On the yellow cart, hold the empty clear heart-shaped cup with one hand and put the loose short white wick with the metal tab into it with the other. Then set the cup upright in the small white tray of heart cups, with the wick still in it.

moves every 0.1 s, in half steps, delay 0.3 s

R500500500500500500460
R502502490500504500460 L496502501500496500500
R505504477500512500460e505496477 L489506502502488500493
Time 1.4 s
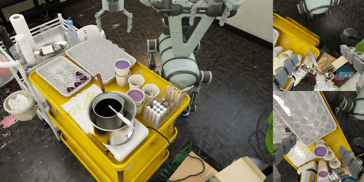C550 R483634448500600500600500503116e475586532 L580616438500600500600500503116e642573493

R510506457500522500500e509496459 L481512504506476499500
R512508437500530500460e511500441 L472516506508466500487
R514512425500534500460e508510426 L465522509510458502500
R518512420498538500460e511512423 L459524511509448504494e482510488
R518512418498540500460e513516421 L454526512511444505500e487510485
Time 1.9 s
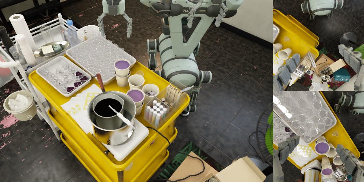C550 R485635439500600501599500487092e477585523 L576618439500600504598500520102e637573493

R519512416498542500460e518518420 L454526514511442507492
R517514416498542502467e522524419 L454528514510442508500e497506493
R516514418498540502500e526526422 L454528514508442510491e506506491
R517518422498536500500e525530426 L456526513508442510500e506498501
R516528430498534500500e525532434 L456526515508442512491e509496504
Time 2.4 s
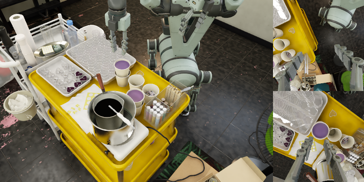C550 R490638416500600501587501451019e483590500 L563625442490599511574500567090e633576490

R511540441498530500500e522528447 L453526516506442511500e513494507
R508548453498522502500 L453526516505442513492e506488518
R505552466498516502500 L453528516503442513500e506486520
R505554477498510500500 L455530517501442513493e504488519
R503556484498506500500e488524491 L452536512499440514500e500488518
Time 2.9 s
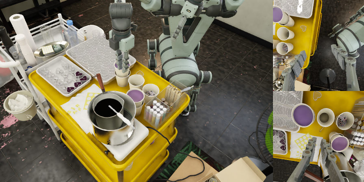C550 R494647399500600501569501427015e490598482 L550633446474596507526500596070e634574492

R500554490498504500500 L451546510499440514495e493494513
R500546492498504500500 L448560505497442514500e479496514
R501538494 L447576500495444513497e458500515
R501524496 L448588493493446513500e447508507
R500510500 L450598485493452513500e438520494
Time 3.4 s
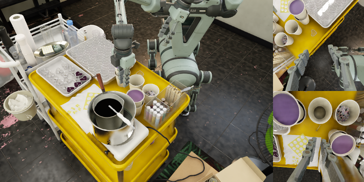C550 R495662394500600500564500423015e489604479 L536645449463592489470500595059e632572496

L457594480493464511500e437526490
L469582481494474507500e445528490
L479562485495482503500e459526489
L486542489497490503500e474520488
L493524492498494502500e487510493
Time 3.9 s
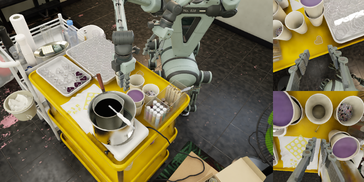C550 R495665394500600500563500423015e488604479 L525668445463588470437500577056e619576496

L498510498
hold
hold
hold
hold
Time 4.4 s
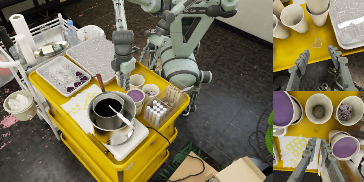C550 R495665394500600500563500423015e488604479 L522676444464587466431500572056e612580493

L512502490500496500500e510502492
L524506477500492500500e518504482
L535514463500488500500e524508473
L539522455500486500500e524516464
L521536460500488500500e513528458
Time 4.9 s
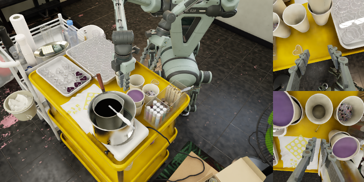C550 R495665394500600500563500423015e488605479 L524676442465587465429500571056e613581493

L501544467500494500500e500540455
L491540477e497540460
L491530486e496532471
L493524496e496520483
L494520501502500500476
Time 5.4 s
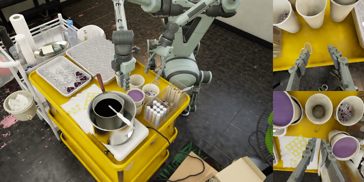C550 R495665394500600500563500423015e488605479 L529685431468587462423500564056e617589480

L495518505
hold
hold
hold
hold
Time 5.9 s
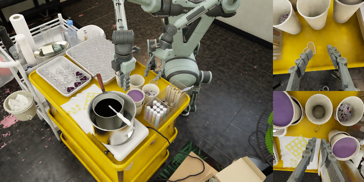C550 R495665394500600500563500423015e488605479 L529686430469586460423501563048e617591479

hold
hold
L504494509e516500493
L511480515502500500522e529498488
L517462506
L519456496500498500500
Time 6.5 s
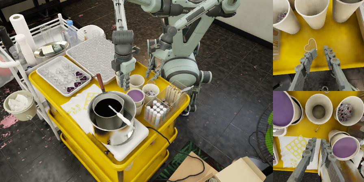C550 R495665394500600500563500423015e488605479 L528687430468586461423500564031e618591478

L518470485500496498500
L513486478500496500500
L507496485500496500500
L501498494
L498500500500500500500
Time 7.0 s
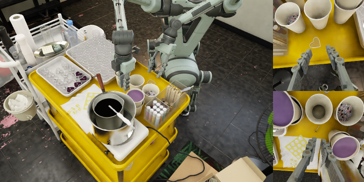C550 R495665394500600500563500423015e488604479 L533679430469586461422500562053e625589478

hold
hold
L497508495
L492520490
L488532487500502500500
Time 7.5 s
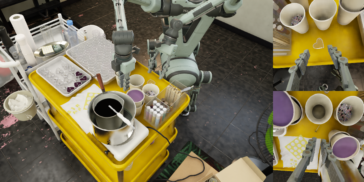C550 R495665394500600500563500423015e488604479 L533678428469587460421500561056e625589477

L487538485e489532477
L489532485e493534476
L492522490e498524481
L497510497e500512490
L498502500e500502498
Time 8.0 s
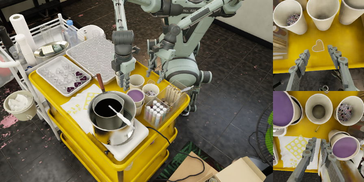C550 R495665394500600500563500423015e488604479 L531685426469587461421500562056e622594474

hold
L500500500500500500477
hold
hold
hold
hold
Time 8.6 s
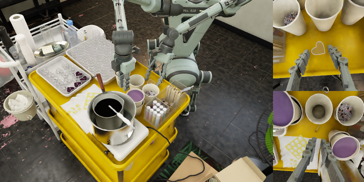C550 R495665394500600500563500423015e488604479 L530688424469587461421500562056e622597471

hold
hold
hold
L500500500500500500495
hold
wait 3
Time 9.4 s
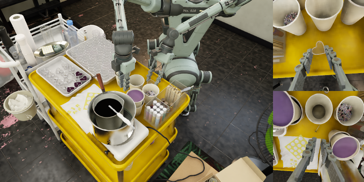C550 R495665394500600500563500423015e488604479 L530688424469587461421500562036e622597471

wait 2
L505488505500504500500
L512472513500510500500
L520452521500516500500
R500502500 L525440528502520500500
R503514505 L528430529502526498500
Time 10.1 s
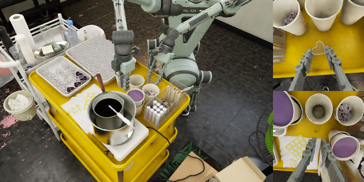C550 R495665394500600500563500423015e488604479 L530687425469587461422500563036e623597471

R510532510 L528426529500532498500
R515550514 L524434522500534500500
R517562516 L520446513502534500500
R515564516 L515456505502534498500
R513560515 L510462500500534500500
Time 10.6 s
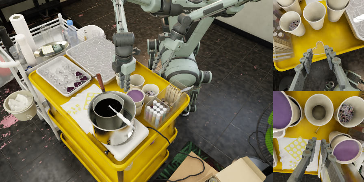C550 R497670395500600500563500423015e486605480 L538668433460586470440500580036e644592471

R510552510 L508468500500532500500
R507544506 L507472497500528500500
R503532503 L504478499500522500500
R500520502 L504486499500514500500
R500510500 L502494500
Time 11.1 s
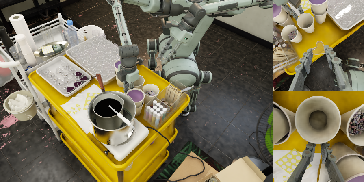C550 R500686399500600500563500423015e483609481 L541656434453587484468500595036e652600466

L498498498500502500500
hold
R500510500500500500493
R500510500500500500493 L500502500
R500510500500500500493
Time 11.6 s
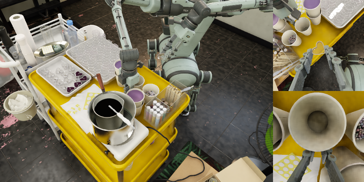C550 R500689399500600500563500423015e482610480 L542654434451587488477500597036e653601465

hold
hold
hold
R500508500500500500495
hold
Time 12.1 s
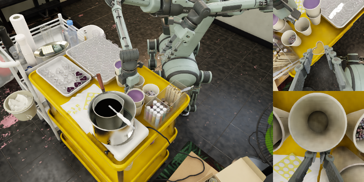C550 R500689399500600500564500423005e482609480 L542654434451587488477500597036e653601465

hold
hold
R500506500
hold
hold
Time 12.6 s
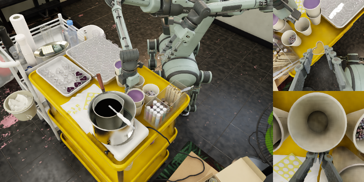C550 R500689399500600499564500423001e482610481 L542654434451587488477500597036e653601465

hold
R500490500 L501496496500508500500
R498472500500502500500 L501490494500518500500
R498446498500504500500 L503488495502526500500
R498426498 L503484495500530500500
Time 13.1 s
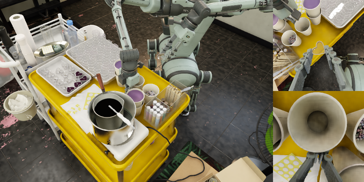C550 R500689399500600500563500423000e482609481 L542653433451587489479500598036e653602465

R498412498502504500500 L504484493500532500500
R498406498502506498500 L502484492500532500500
R503404503503512495500 L502484490500532500500
R512406513507520489500 L502484492500532500500
R523422526513530478500 L503486495500532500500
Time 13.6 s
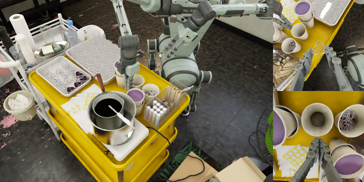C550 R500668399500600500560500420000e485603483 L543649431450587504508500600036e651609461

R533440534517540469500e490504506 L502484492500532500500
R536452539516544465500e471514518 L500484492500532500500
R536454541513544462500e460514532 L500484492500532500500
R538456543511544461500 L502484492498532500500
R538458543507544459500 L502486492498532500500
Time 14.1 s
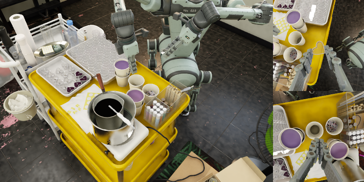C550 R507648406524597507533499406000e484601485 L544644429454586520538500592036e643613459

R536464543504542456500 L501488494500526500500
R534466542500540455500 L498490498500518500500
R534470542496538454500 L500496498500510500500
R532474542494538454500
R531482538490536453500 L500500500
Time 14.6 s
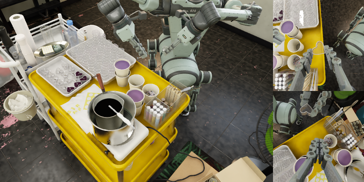C550 R516636418560580495492499400000e468607503 L544641427460586531561500579036e631615459

R533486538486534452500
R533488538482532453500
R531490536479532454500
R534492532477530456500
R537494529473526457500e510648549
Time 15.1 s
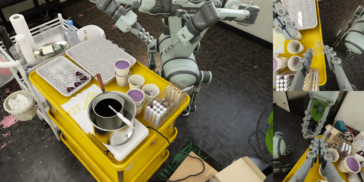C550 R525631429581546463459499409000e452635527 L544640428461586531562500578036e630615459

R544502512474520461500
R549510492478514469500
R541512482484508480500
R526512483490504490500
R512508490
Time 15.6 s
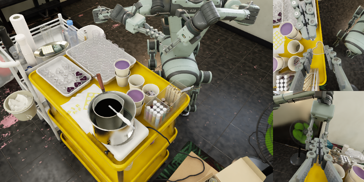C550 R536630433579503439439500421000e453667538 L544640428461586531562500578036e631615459

hold
R500502498500500500500
hold
hold
R500508502
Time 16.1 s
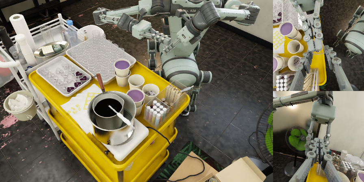C550 R540632431578497437437500422000e453668537 L544640428461586531562500578036e631615459

R501518504
R502522502
R500520500
R500518500
R500516500500500500510
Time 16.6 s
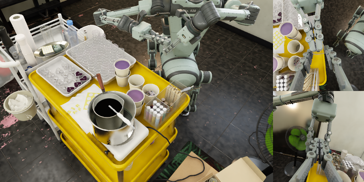C550 R540635431578496437437500422000e454670538 L544640428461586531562500578036e631615459

R500508500500500500503
hold
L500496500500500500500
hold
hold
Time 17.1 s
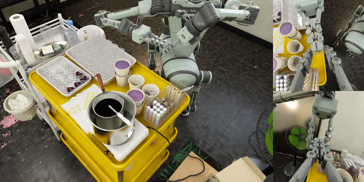C550 R540638431578496437437500422001e454673539 L544641428461586531562500578036e631615459

hold
R500500500
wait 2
R488498510
R472496523502498502500
R453490539510496510500 L500500500
R439484546520494523523
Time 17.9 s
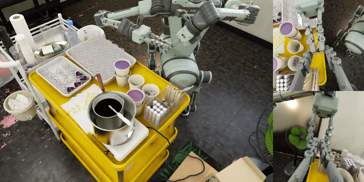C550 R540638431578497437437500422008e454672539 L544640427461587531562500578036e630615460

R438488541525486534500 L496506499500494500500
R443496528529476543527 L492516500500486500500
R452504514529468545500 L488526499500478500500
R460508505526464547530 L482532500500470500500e532498495
R463510502522462548500 L475540501500462500500
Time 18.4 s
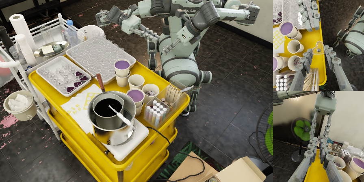C550 R525636442581521445444500417008e453669540 L543642427460587530559500580036e632615459

R465512500518462549512 L473546502500456500500
R467514499515464551500 L471552500500452500500
R469516501513464552504 L469552499500450502500
R469516501507464553500e525414450 L467552501500452502500
R469516501504464554504e526432455 L467554501500452500500
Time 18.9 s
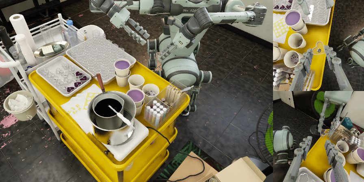C550 R514638443573566481475500403043e452635526 L537653428453587515529500596036e640615458

R469516503500464553500e526440465 L469562501500452500500
R471516504497466551503 L473568502498454500500
R474514505494470544500 L481572502498464500500e473480512
R479514503494474538500 L490568500500474500500
R485510503496482528500 L496560499500482500500
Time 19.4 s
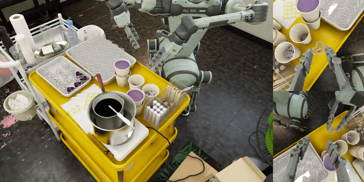C550 R505643443535594503510499400053e459617516 L528669428451587492482499598036e638611460

R491504502496488518500 L500550500500490500500
R496502501498494508500 L500536502500496500500
L500524502498498500513
L500512500
hold
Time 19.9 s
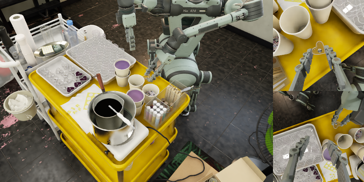C550 R501645444509600502528500404055e460613515 L526686428453587482464499593036e634611461

R500500500
hold
hold
hold
hold
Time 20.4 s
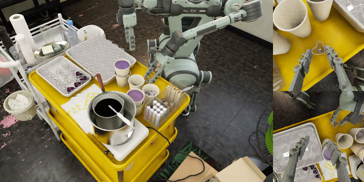C550 R501646444508600503528500404055e461613515 L526688428453586481463500593046e633611461

L508488502
L517472506
L526452510
R502500500 L536442514
R511506494500498502500 L551436518
R526514485 L567434523
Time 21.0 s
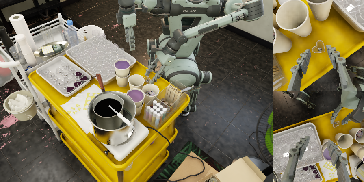C550 R501646444508600503528500404055e460613515 L529683429453586481463500593049e638607462

R543524473499496504500 L582440528
R555532465497494505500 L591446532
R564538459497494505500e529476453 L595448531e597474536
R567544457497494505500e532478448 L597450534e596480540
R558554460497494505500e532486450 L597452534e595488544
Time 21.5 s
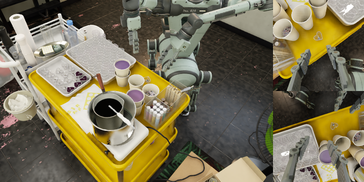C550 R508650440506600502531500405055e464608509 L546666436453586481463501593049e659597469

R547562463497494505500 L594454531e590496545
R531568472 L580458528e575502539
R515566481498498500500 L565466523e560506534
R503552488 L546478516e539506525
R499536494498500500500 L528484510
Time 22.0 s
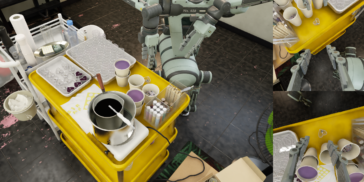C550 R523664429500600501536501407055e473605496 L572652445453586481463501593049e685594481

R498518498 L515492505502500498500
hold
hold
hold
R500514500
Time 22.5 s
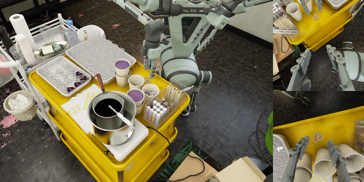C550 R524675427500600500537500407055e472608494 L581647448453586481463500593049e691596485

R500530500
R500546500
R502552500
R500546500
R500532500
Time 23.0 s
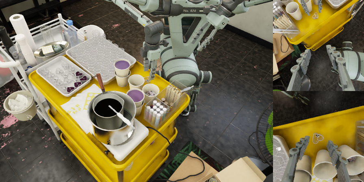C550 R524679427500600500537500407055e472609493 L581647448453587482463500593049e691595485

R500516500
hold
hold
R500500500500500500478
hold
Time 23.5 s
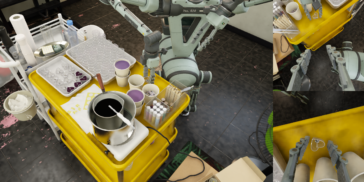C550 R524688427500600500537500407055e472611492 L581647448453587482463500593049e691595485

hold
hold
hold
hold
hold
hold
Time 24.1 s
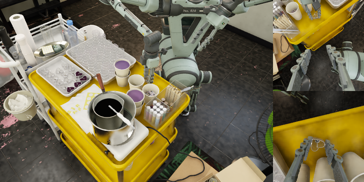C550 R524688427500600500537500407036e472611492 L581647448453587482463500593049e691595485

R499488506500502500495
R495474513
R493458521500504500500
R492446527500506500500e485494530
R488430534502508500500e484494535
R483418539502510500500e485490540
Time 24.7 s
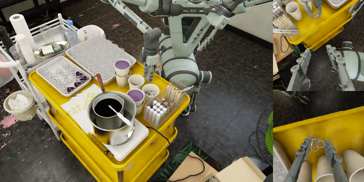C550 R524684429500600500535500406036e471611494 L581647448453587482463500593049e691595485

R474414541502512500500e484490546
R462418543502516500500e481498547
R438434538502520500500e475514550
R413452530502524500500e471528549
R397474522502526500500e470540544
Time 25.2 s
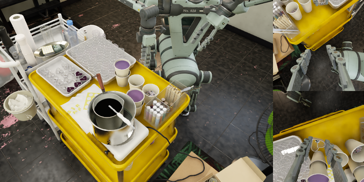C550 R518663439500600499526499403036e466609505 L581647448453587482463500593049e691595485

R386494514502526502500e471548539
R383504511502526502500e474550533
R383506509502526502500e479546528
R383506509502526502500e485542523
R381504509502526502500
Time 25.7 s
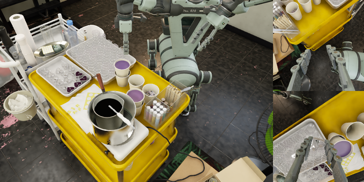C550 R489655446501600499501499400036e456621520 L581647448453587482463500593049e691595485

R381506509502526502500
R383506509501526504500
R383506511501526504500
R383506511500526502500
R383508509500526502500
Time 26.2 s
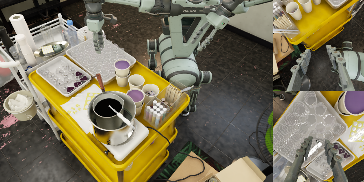C550 R457656448501600500476500403036e453630525 L581647448453587482463500593049e691596485

R386514507501526504500
R394524505501522504500
R403536501501520504500
R412546499499518504500
R423552497499514504500
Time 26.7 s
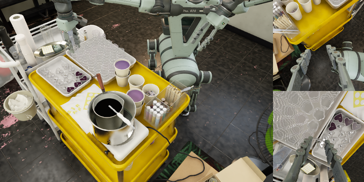C550 R429659450502600500456501410036e453630525 L581647448453587482463500593049e691596485

R437550496499510504500
R452546495499508504500
R466534497499506504500
R476522499500504502500
R488510499
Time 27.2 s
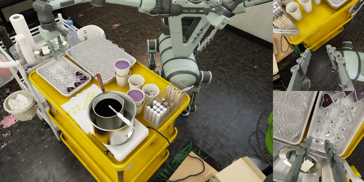C550 R407673449501600500443501418036e455627517 L581647448453587482463500593049e691596485

hold
R498500500
hold
hold
R497508493500490500500
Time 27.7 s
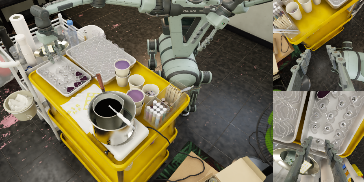C550 R404676449500600500442500419036e455627516 L581647448453587482463500593049e691596485

R492516488500482500500
R489524485500478500500
R488530487500478502500
R493534492500486502500
R497534497
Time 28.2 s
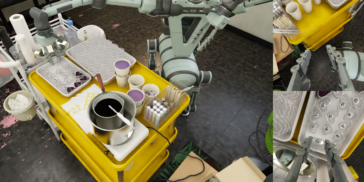C550 R403679447500600500452500412036e457627512 L581647448453587482463500593049e691596485

R498528500
R500520500500500500510
R500508500500500500506
hold
R500500500
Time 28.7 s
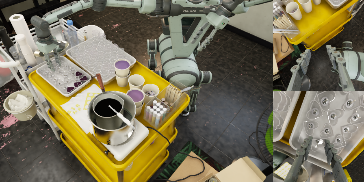C550 R402687446500600500457500410036e456630511 L581647448453587482463500593049e691596485

hold
hold
hold
hold
hold
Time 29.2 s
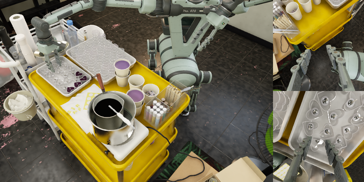C550 R402687446500600500457500410042e456630511 L581647448453587482463500593049e691596485

R500486500
R500472500
R502456500
R504444501
R512432501
R522424501
R527420500
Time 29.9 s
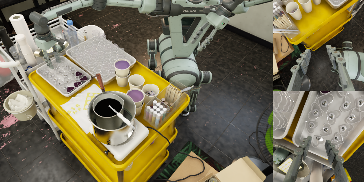C550 R402678446500600500457500410042e457627510 L581647448453587482463500593049e691596485

R529420498e509474498
R529428500
R524440501
R516456500
R510474500
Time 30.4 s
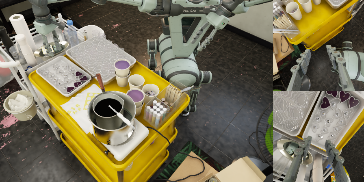C550 R409657446499600500457500410042e459619511 L581647448453587482463500593049e691595485

R506488501
hold
hold
hold
hold
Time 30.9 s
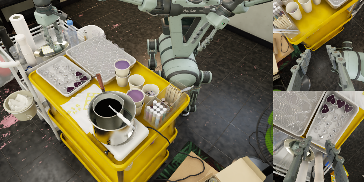C550 R412650446500600500457500410042e461616510 L581647448453587482463500593049e691595485

hold
hold
hold
hold
hold
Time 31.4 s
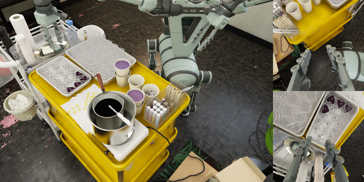C550 R412650446500600500457500410042e461616510 L581647448453587482463500593049e691595485

hold
hold
hold
hold
hold
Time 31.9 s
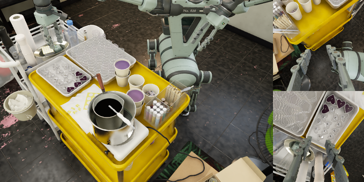C550 R412650446500600500457500410042e461616510 L581647448453587482463500593049e691595485

done
